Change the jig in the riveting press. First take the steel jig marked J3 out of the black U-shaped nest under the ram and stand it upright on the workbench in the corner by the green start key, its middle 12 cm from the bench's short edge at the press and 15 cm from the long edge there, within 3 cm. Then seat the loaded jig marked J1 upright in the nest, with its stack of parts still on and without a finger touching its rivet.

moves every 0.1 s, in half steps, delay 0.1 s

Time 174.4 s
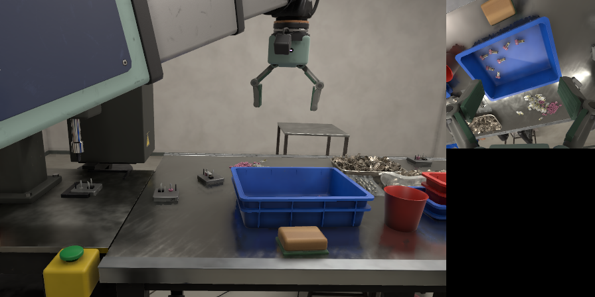C514 R532519409501600506404499527096e518470386

hold
R496502501500494500500
R489506506500482500500
R474512512500462503500
R459520519500438503500
R445526524500418503500
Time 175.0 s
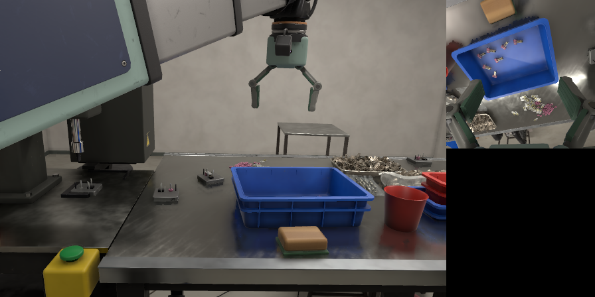C514 R530520410500600506402499519096e517470387

R436530525501406504500
R433532528504400505500
R432532529504398505497
R432532529506398505500
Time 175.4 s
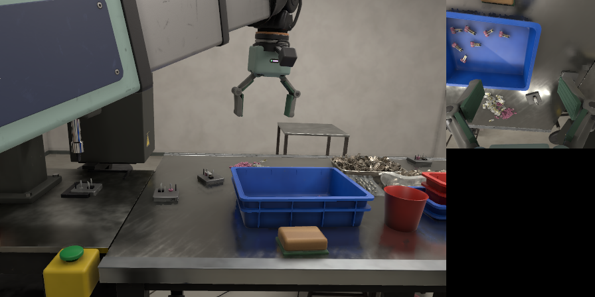C514 R521525414496600505404497471096e511474390

R432534529506398505500
R432534529509398506500
R432532529510398507500
R432532529512398506500
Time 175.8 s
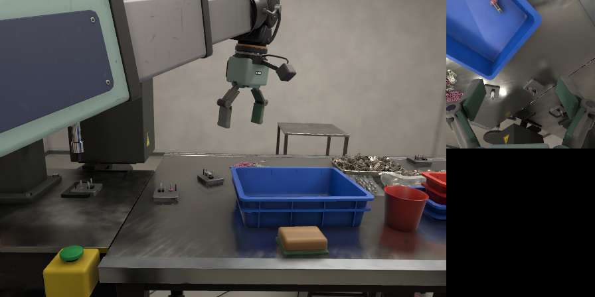C514 R509530419490599504436497423093e504479395

R433532528513398508500
R432532529515398506500
R433532528516398508497
R432532529518400507500
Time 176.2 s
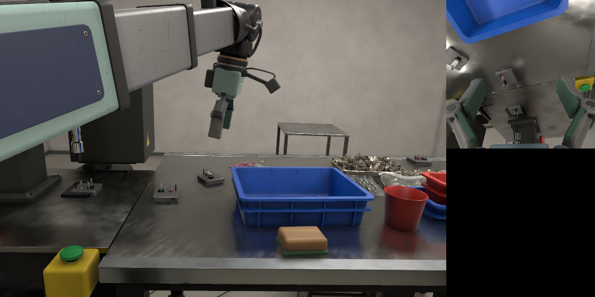C514 R498535423484599504488502401093e497484399

R432534529518400507500
R432532529520400507500
R432532529522400509500
R433532528523400508500
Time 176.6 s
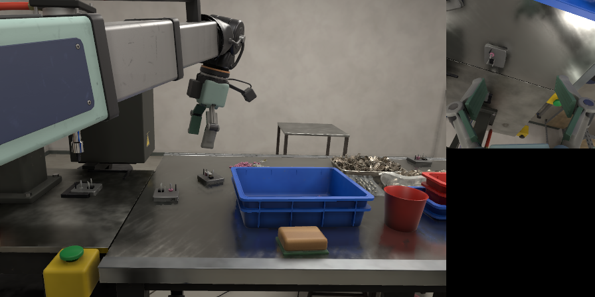C514 R487541428479598503543512410090e490489404

R432532529524400509500
R432532529526400508500
R433532531529400508497
R433532531532398509500
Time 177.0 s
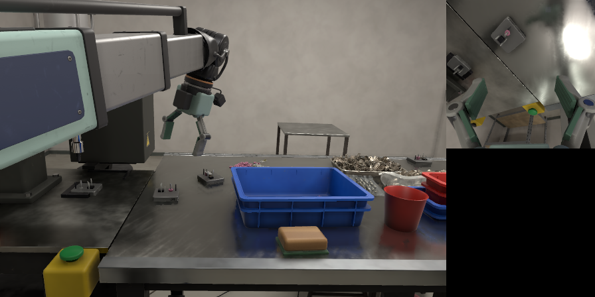C514 R476546433473596502583524449090e484494408

R432532529533398510500
R432532529534398509500
R432532529534398509500
R433534528537398509500
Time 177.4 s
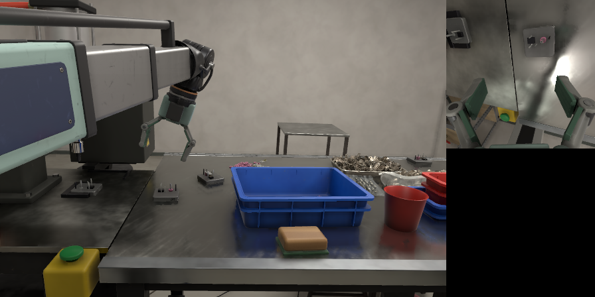C514 R465551438467594501594533506090e477500413

R432532529539398508500
R433532528540400510500
R432532529540402510500
R432532529540404510500
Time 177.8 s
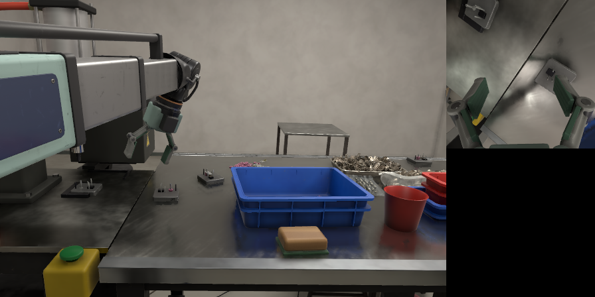C514 R454556442462592500572530562087e470505418

R432532529543408510497
R435530527540414510500
R441528525537424509500
R453522521529440508500
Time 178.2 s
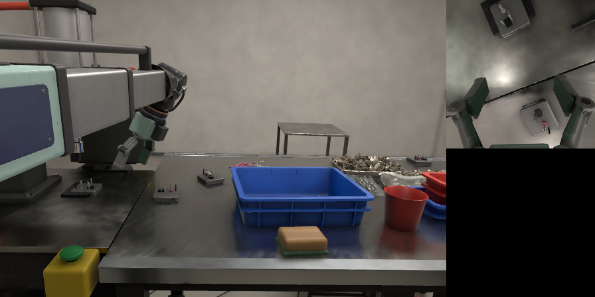C514 R443562447457590500529514595085e463511423

R466516515522458506500
R480510510512474503500
hold
R496502501
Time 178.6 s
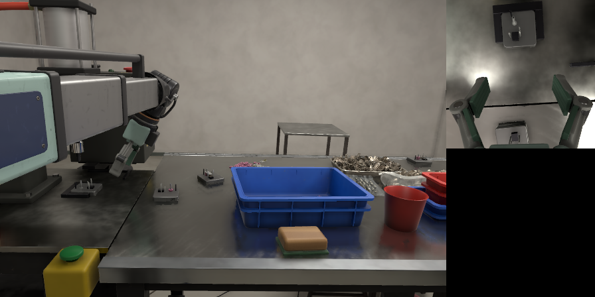C514 R437565450453588499500501600084e459514425

hold
hold
hold
R493506500501500502500
R483512500501500502493
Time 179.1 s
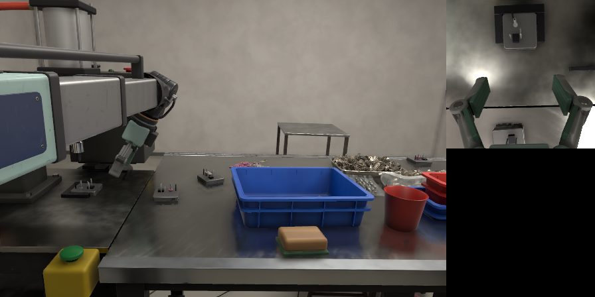C514 R436565450453588499498500600084e459515426

R466522501500500503500
R450532500501502504489
R440540500
R439542499501502504500
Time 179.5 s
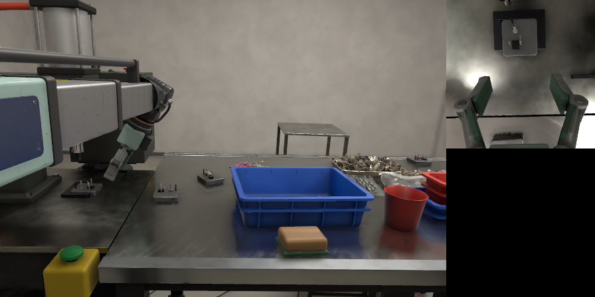C514 R431568450452588499498500600073e455518426

R446540498
R459534499500500503500
R474526499
R484518499
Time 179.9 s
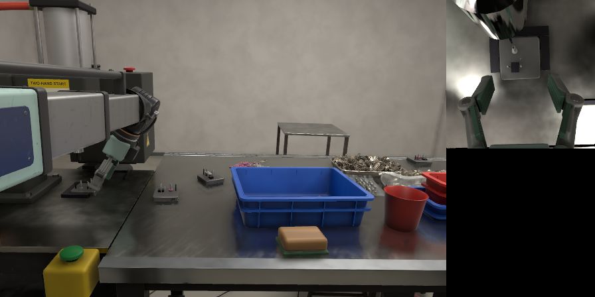C514 R422575450450587500499500600073e448524425

hold
hold
hold
R500500500500500500472
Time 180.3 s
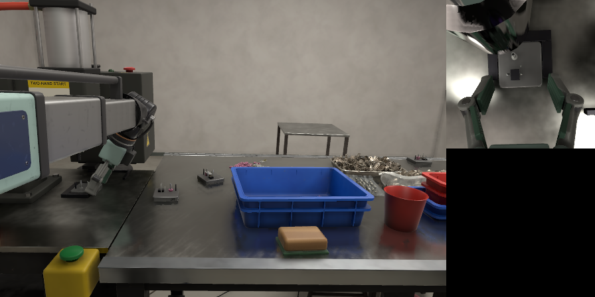C514 R420577450450587500499500600073e447526425

hold
hold
hold
hold
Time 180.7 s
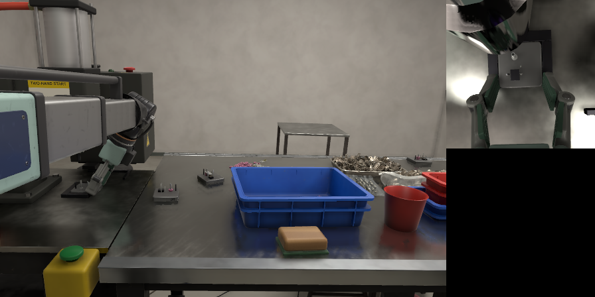C514 R421577450450587500499500600060e447526425

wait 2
R500496500
R501492502
R503484500
R509474498
R519466496
R530456493
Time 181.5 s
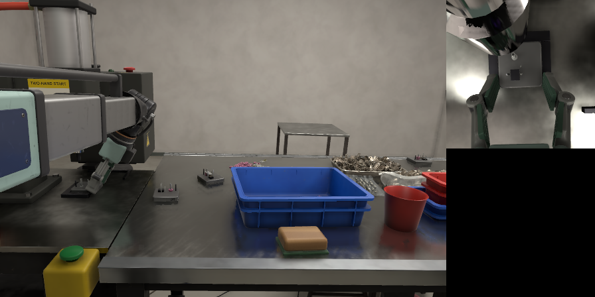C514 R421575450450587500499500600060e447524425

R540452490
R540454490
R534464492
R522476496
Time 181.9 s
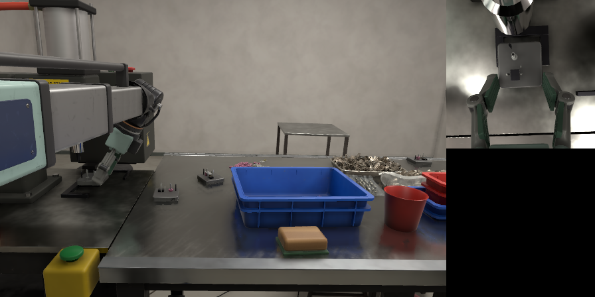C514 R426568448450587500499500600060e452518424

hold
hold
hold
R502498499
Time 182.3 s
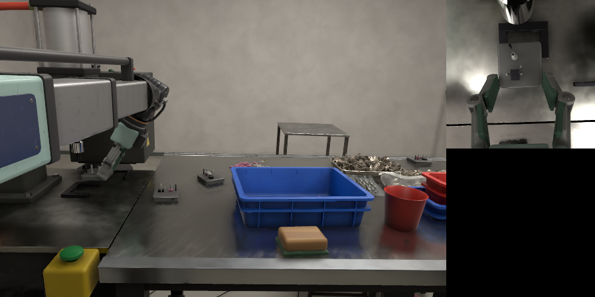C514 R429566448450587500499500600060e454516423

R502498499500500503500
hold
hold
R512498489500506500500
R526498478500512500500
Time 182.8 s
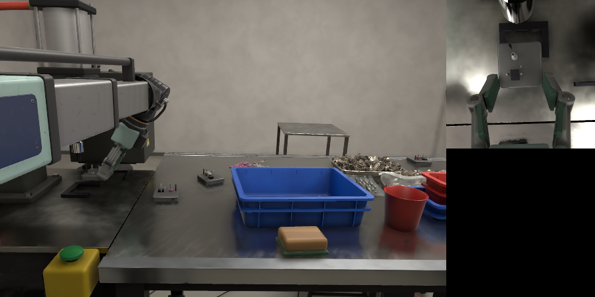C514 R429566448450586499499500600060e455516423

R551498454500526500500
R573498435501538502500
R592500416501546502500
R603500407500552500500
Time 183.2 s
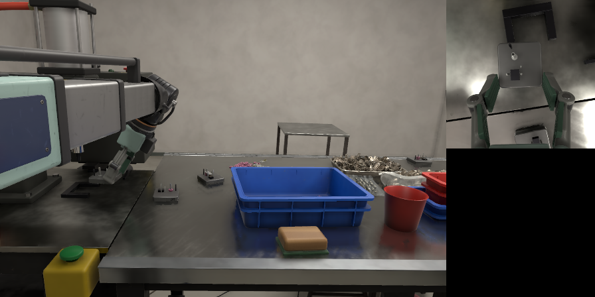C514 R438566440450586507514500599060e460516414

R606500405500554500500
R606500405498554501500
R608500404498554501500
R608500404498554501500
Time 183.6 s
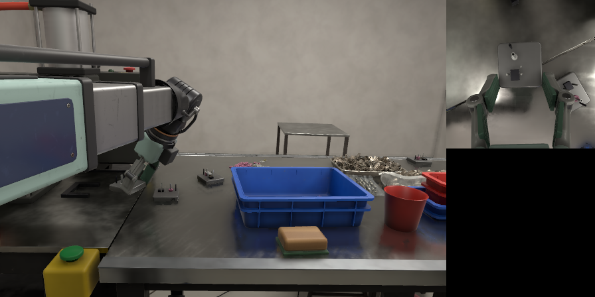C514 R455566425454586522543500590060e472516392

R608500404500554500500
R605500403500554500500
R598506411500550500500
R587516422500544500500
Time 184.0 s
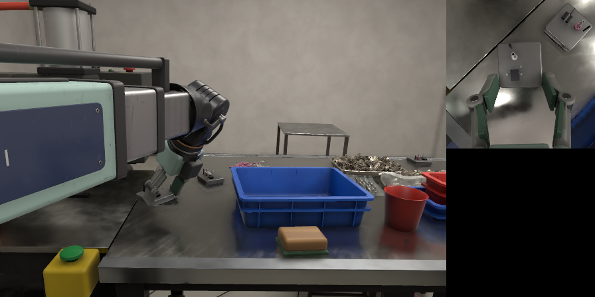C514 R472566410463586534568500573060e482517370

R565530441500532500500
R544542459500522500500
R525548476
R513544490500506500500
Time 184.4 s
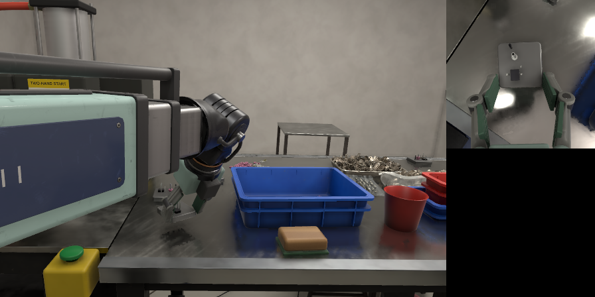C514 R483572400469586540580500560060e488520356

R505532496
R500518500
hold
R499502498500500500500
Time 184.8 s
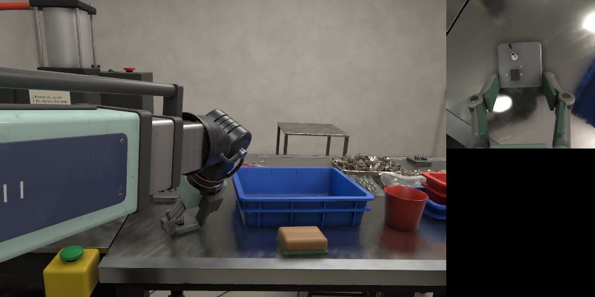C514 R484577400470586541581500558060e488525355

hold
hold
R500502500500500500516
hold
hold
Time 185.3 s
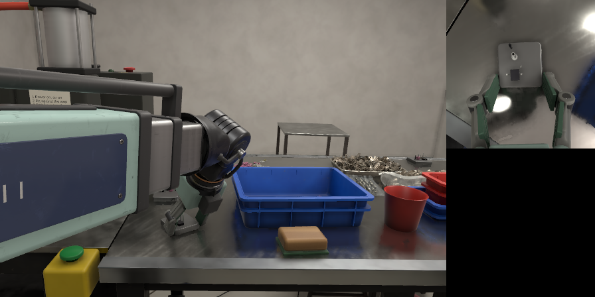C514 R484577399471586541581500558060e488525355

hold
R500498500
R502490499
R500478497
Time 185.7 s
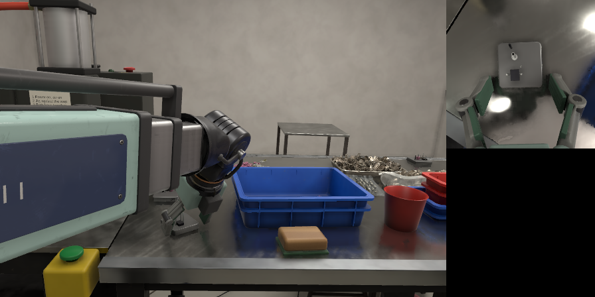C514 R484577400471586541581500558076e488525355

R503460498500502500500
R504446502500508500500
R504442525500522500500
R503448553500538500503
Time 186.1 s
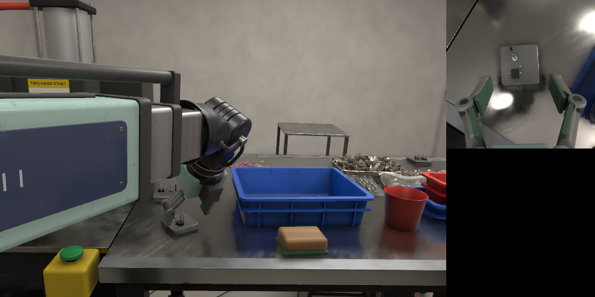C514 R484570400472586542583500556076e488521354

R501464592500562500500
R499480621500582500505
R496490644500596500500
R493494653500602500500
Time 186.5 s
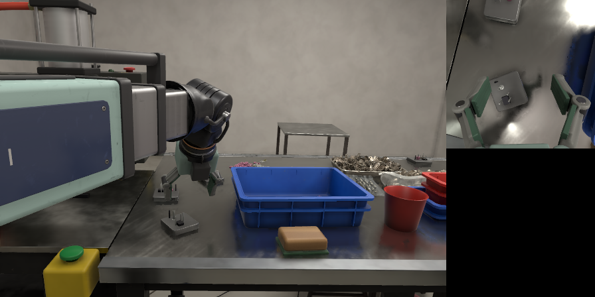C514 R485565414488587548597500525081e483516362

R494496658501606502500
R494496658503606500505
R492496659503608500500
R492496656502606499500
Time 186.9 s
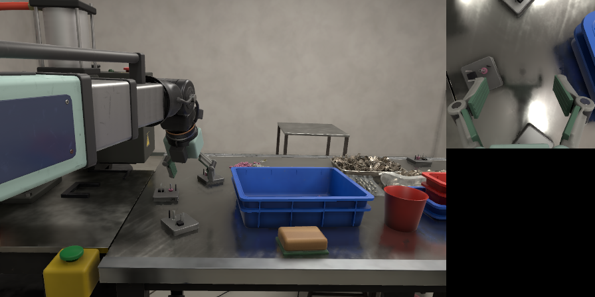C514 R484565439516587546595500467086e470515385

R494498645502600499500
R495498629502590499500
R495498596502570499500
R496498568502550499503
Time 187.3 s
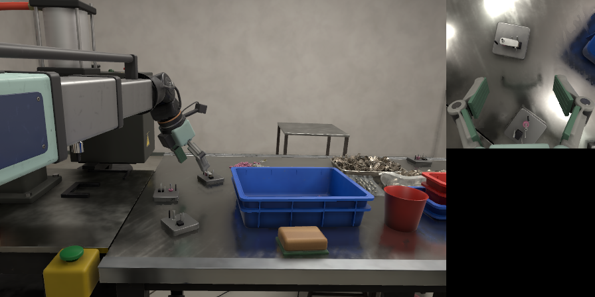C514 R482564462538587531564500423086e458515416

R498498537502528499503
R500500517502514499503
R499500506
hold
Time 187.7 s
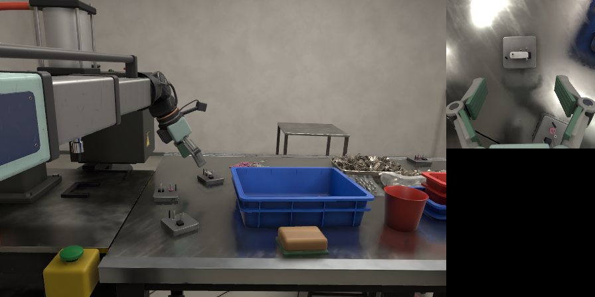C514 R482564469543587525550500413089e454515430

hold
R500500500
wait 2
R508508504500500500497
R517520510500500500491
R532538519502500499500
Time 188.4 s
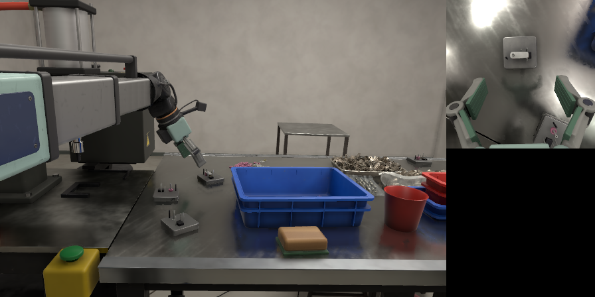C514 R482564469544586525550500413089e454515430

R542552526502500496489
R545556526
R540552523502498496500
R528538517
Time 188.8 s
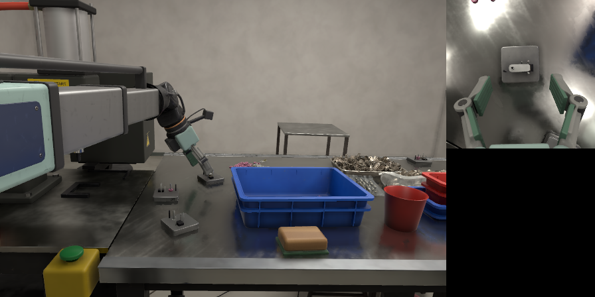C514 R488571473545586526550500413078e459522433

R517524510
R509514506
hold
hold
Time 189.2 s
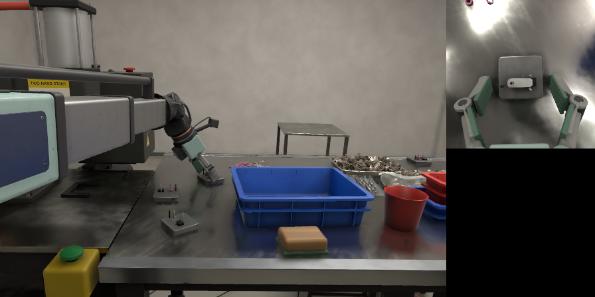C514 R492576475545585527551500414078e462526435

R500500500500500500467
hold
hold
hold
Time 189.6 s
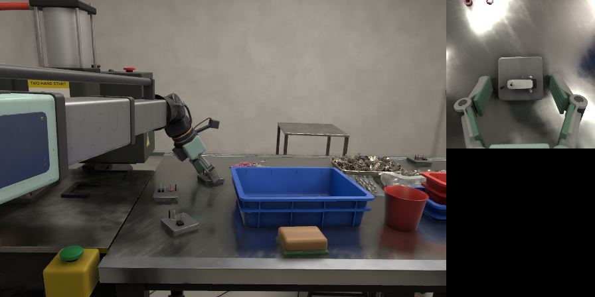C514 R492577475545585527551500414074e462527435

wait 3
R502496499
R502490499
R502478499
R500466500
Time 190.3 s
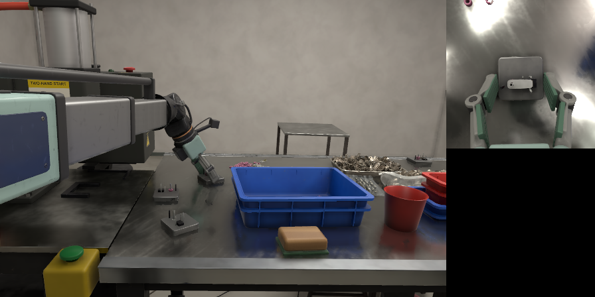C514 R492576475545585526551500414062e462526435

R500466500
R500472500
R499480498
hold
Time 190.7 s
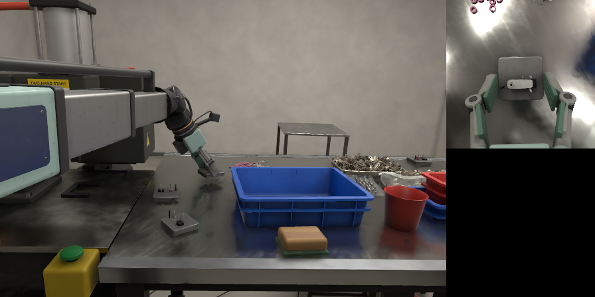C514 R492572475545585526551500414062e462522435

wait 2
R500498500
hold
R493498500502496499500
R484498499502488499500
R464498499502472499500
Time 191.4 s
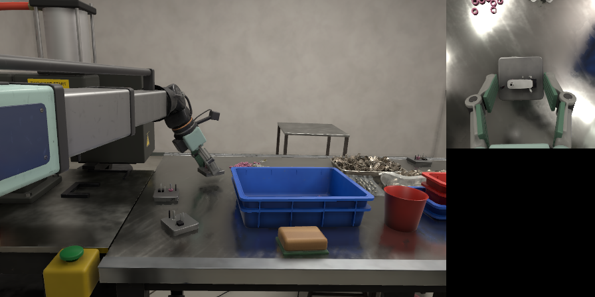C514 R492571475545585527551500414062e462521435

R442498499500454500500
R419500499500438500500
R405500497500426500500
R405502497502426499500
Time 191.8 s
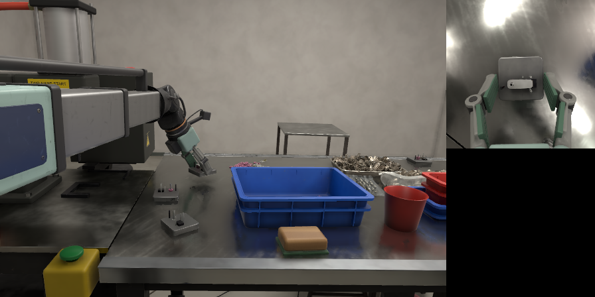C514 R484571475539585536568500427062e458522430

R413504498502432499500
R433510498502446499500
R454518499500462500500
R473522498500478500500
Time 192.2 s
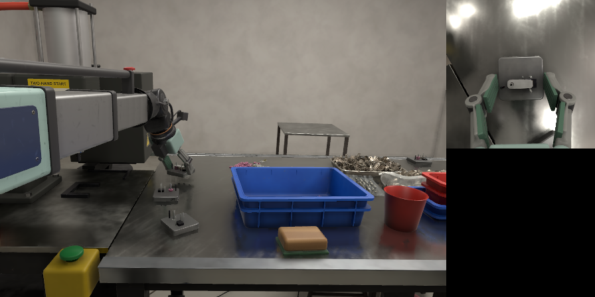C514 R470572475523585548591500458062e454523422

R487522500
R494518499
R499512498
hold
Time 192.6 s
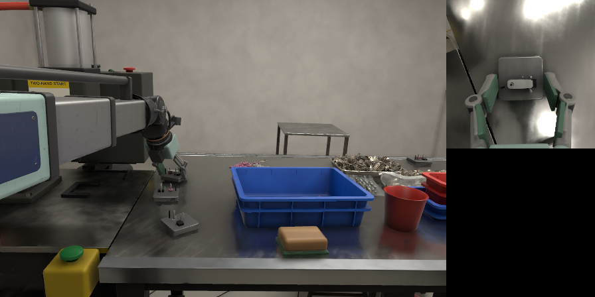C514 R466576474518585550594500467062e453526421

hold
R500500500
hold
hold
R500502500500500500516
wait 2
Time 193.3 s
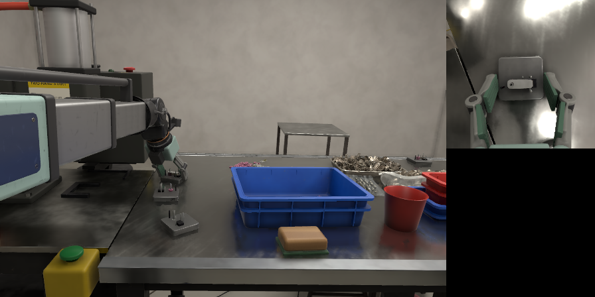C514 R466577474518585550594500467062e453527421

hold
hold
hold
R500496500
R499488498
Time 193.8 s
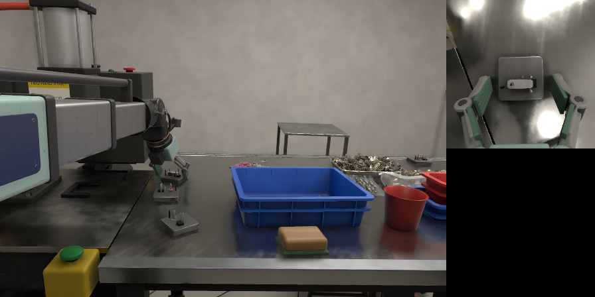C514 R466577474518585550594500467078e453527421

R498476494
R497460490500498500500
R502452489500488500500
R509452488500474500500
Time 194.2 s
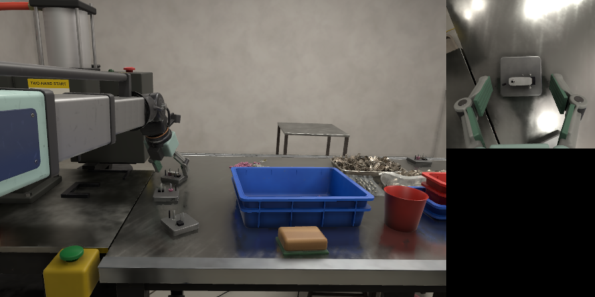C514 R466573473517585550595500467078e453524420

R518460491500454500500
R528472494498434501500
R535482496498416501503
R540488497498406501500
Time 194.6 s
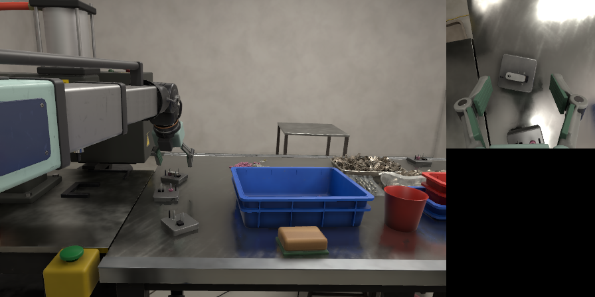C514 R469567472504585552600500493078e460518418

R543492497500400500500
R545492496499398498500
R546494495499396498500
R545492493499396498500
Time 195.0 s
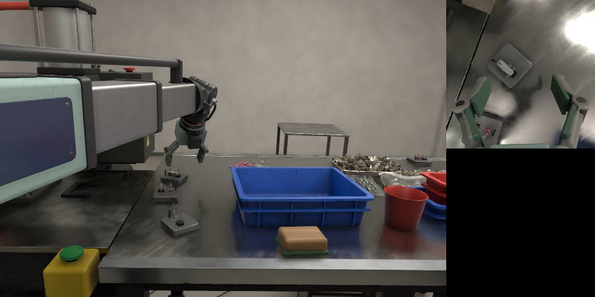C514 R476565471476586545589500546081e480516421

R544494495500400500500
R541494494500408500503
R534496495500424500500
R526498495499444498500
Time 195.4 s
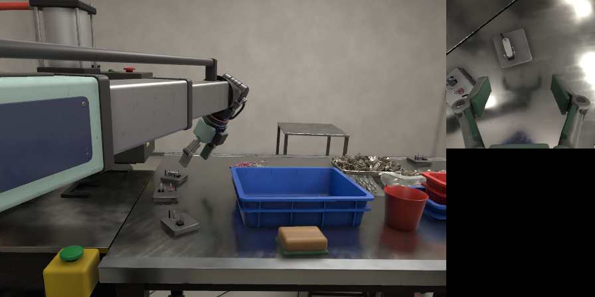C514 R483564470457586526552500586083e497515431

R516498498499466498500
R507500500500482500500
hold
R502500499500498500500
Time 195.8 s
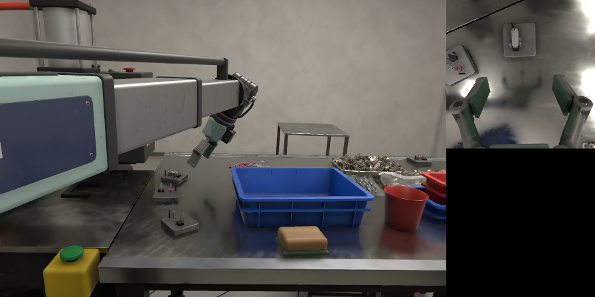C514 R486564470453586517533500594084e503515437

hold
R500500500
R498502501500500500497
R491510504
R480520507501502502492
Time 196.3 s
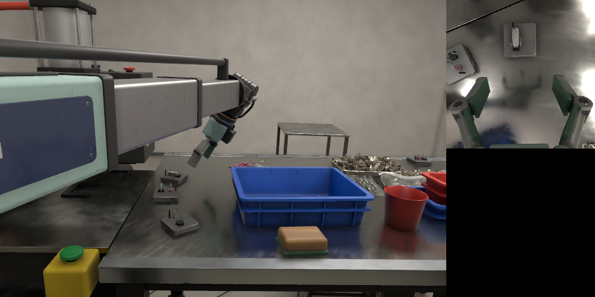C514 R486564470453586517533500594084e503515437

R462536513
R449550519501502504500
R446554518501502504500
R452552516501502504500
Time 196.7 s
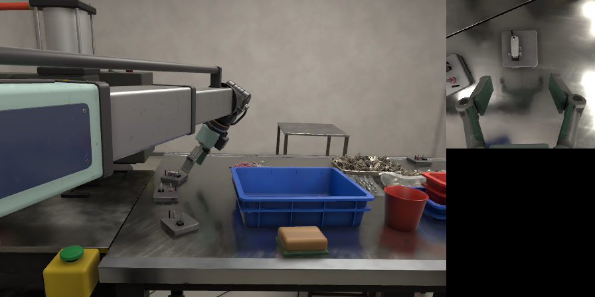C514 R479570472452586517534500594076e499519438

R467540510
R478526507501500502497
R488514504
hold
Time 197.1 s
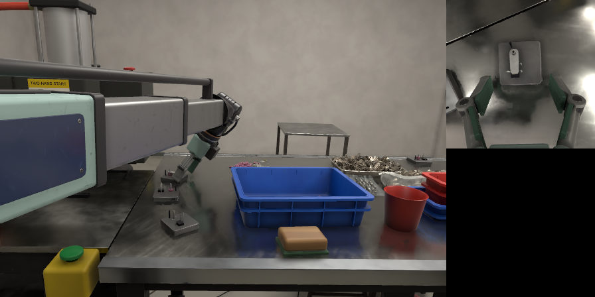C514 R474576474450585518534500594073e495526440

hold
R500500500500500500472
hold
hold
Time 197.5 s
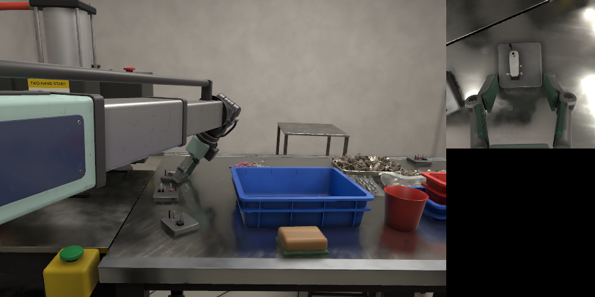C514 R474577474450585518534500594060e494527440

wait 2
R500496500
R500490500
R500478500
R500466500
R500466500
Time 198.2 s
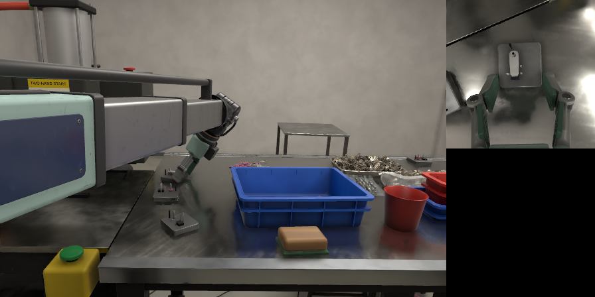C514 R474576474451585518534500594060e494526440

R500470500
hold
hold
hold
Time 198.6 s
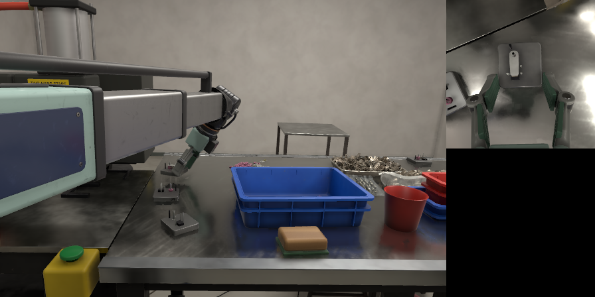C514 R474571474451585518534500594060e494522440

hold
R489498496501496502500
R476500491501490502500
R448502481501478502500
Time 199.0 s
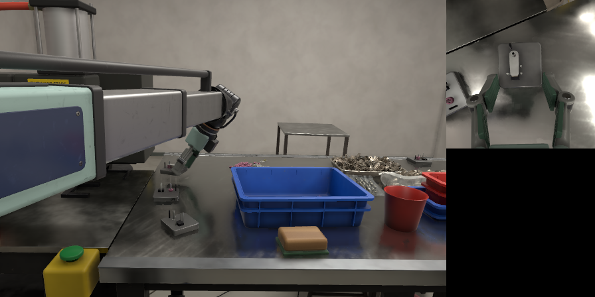C514 R473571474450585518533500594060e494522440

R425502474500468500500
R409504463500462500500
R406504455500462500500
R412504446501466502500
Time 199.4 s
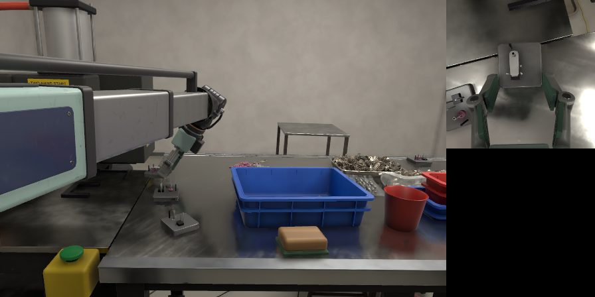C514 R461572470448585509517500599060e485522440

R417504440500468503500
R427504433500474503500
R433504431498476501500
R442504436500482500500
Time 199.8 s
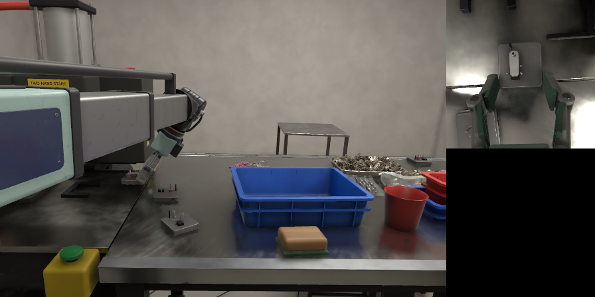C514 R448573460447585500500500600060e474523436

R446508448500484500500
R452512466501486502500
R458514481501488502500
R468512491500492503500
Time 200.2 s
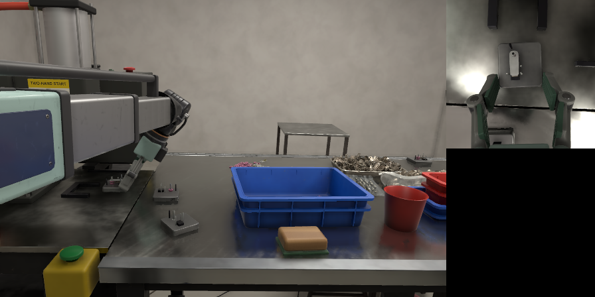C514 R439575452448585495490499600060e465525430

R476508498498494501500
hold
hold
hold
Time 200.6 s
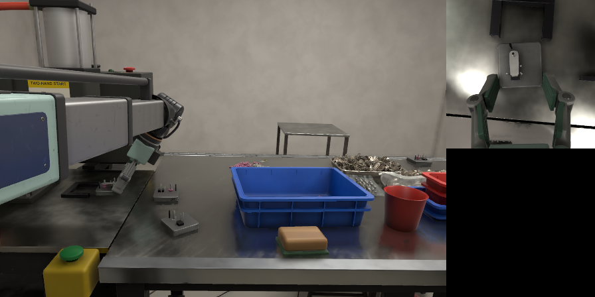C514 R435576451448585493487500599060e461526430

R500498500
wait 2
R499498498
R497498500
R492498499
R488498501
R488498501
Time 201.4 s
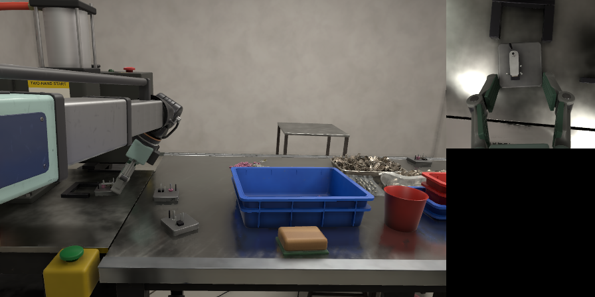C514 R434577451448585493487500599060e461527430

R490498503
R488498501501504502500
R486498498501510502500
R480498493501516502500
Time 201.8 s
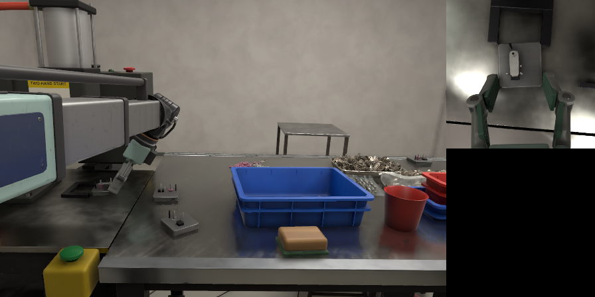C514 R433577451447585494488500599060e459527431

R473498490500520500500
R461498492500516500500
R452496493
R450498497
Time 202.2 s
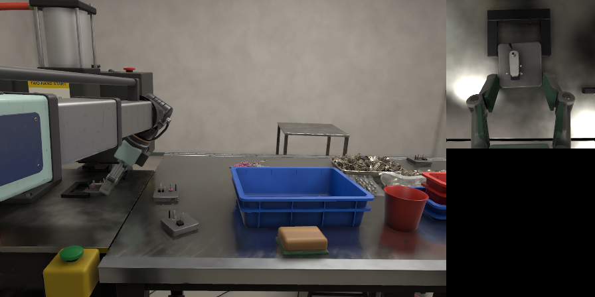C514 R428577450447585499497500600060e456527426

R456498498
R469500498
R482500499
R492500499
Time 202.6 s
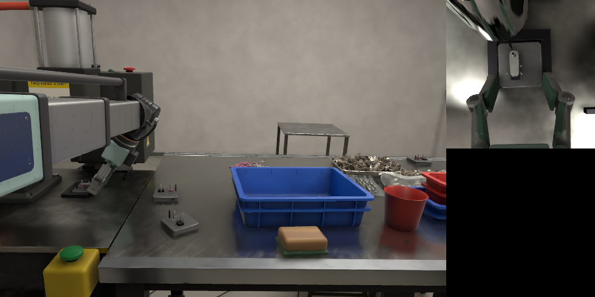C514 R421577450447585499498500600060e449527425

hold
hold
R497500500500502500514
hold
hold
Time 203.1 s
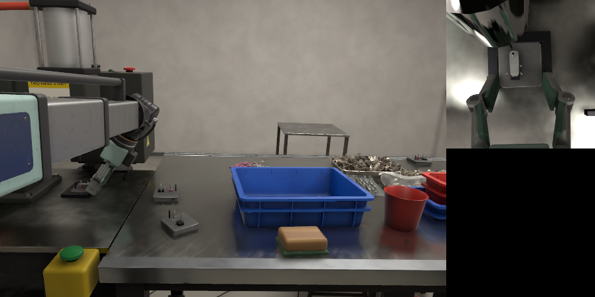C514 R421577450447585499499500600060e448527425

hold
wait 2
R502500499
R504496499
R510488500
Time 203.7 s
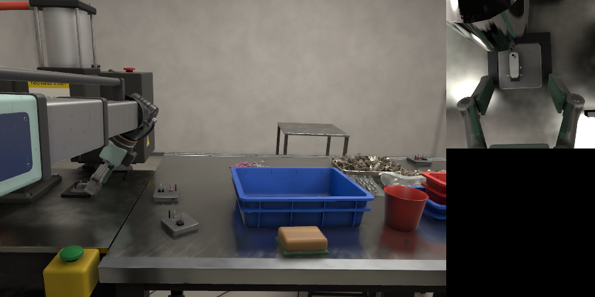C514 R420577450447585500499500600074e448527425

R520474500
R532458499500500500504
R554440495500500497500
R572426493501500494508
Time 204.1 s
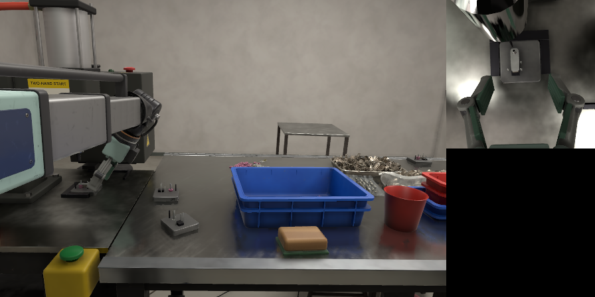C514 R423573450447585500499500600074e450524425

R590414490
R597412489500500493500
R584426492
R562444493499500496500
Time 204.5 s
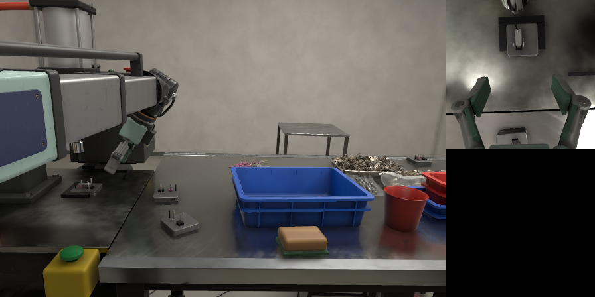C514 R436561448449586500499499600082e461512424

R536468495
R518484497500500497503
hold
hold
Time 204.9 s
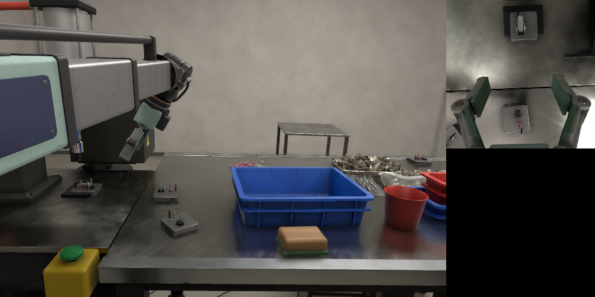C514 R444553447451587500499500600082e467505423

hold
hold
hold
hold
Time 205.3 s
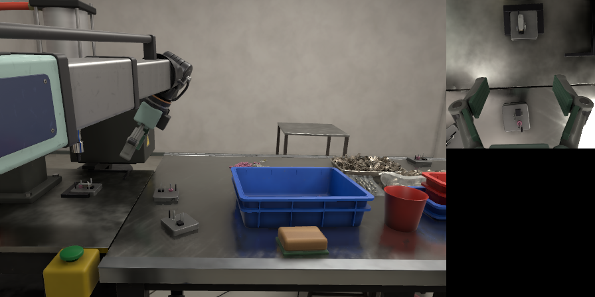C514 R444553447452588500499499600085e467505423

hold
hold
hold
hold
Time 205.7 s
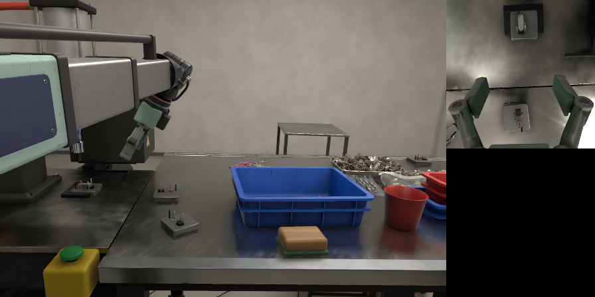C514 R444553447452588500499500600085e467505423

hold
hold
hold
hold
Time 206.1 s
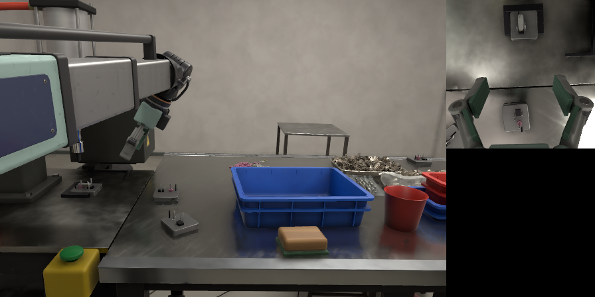C514 R444553447452588500499500600085e467505423

done
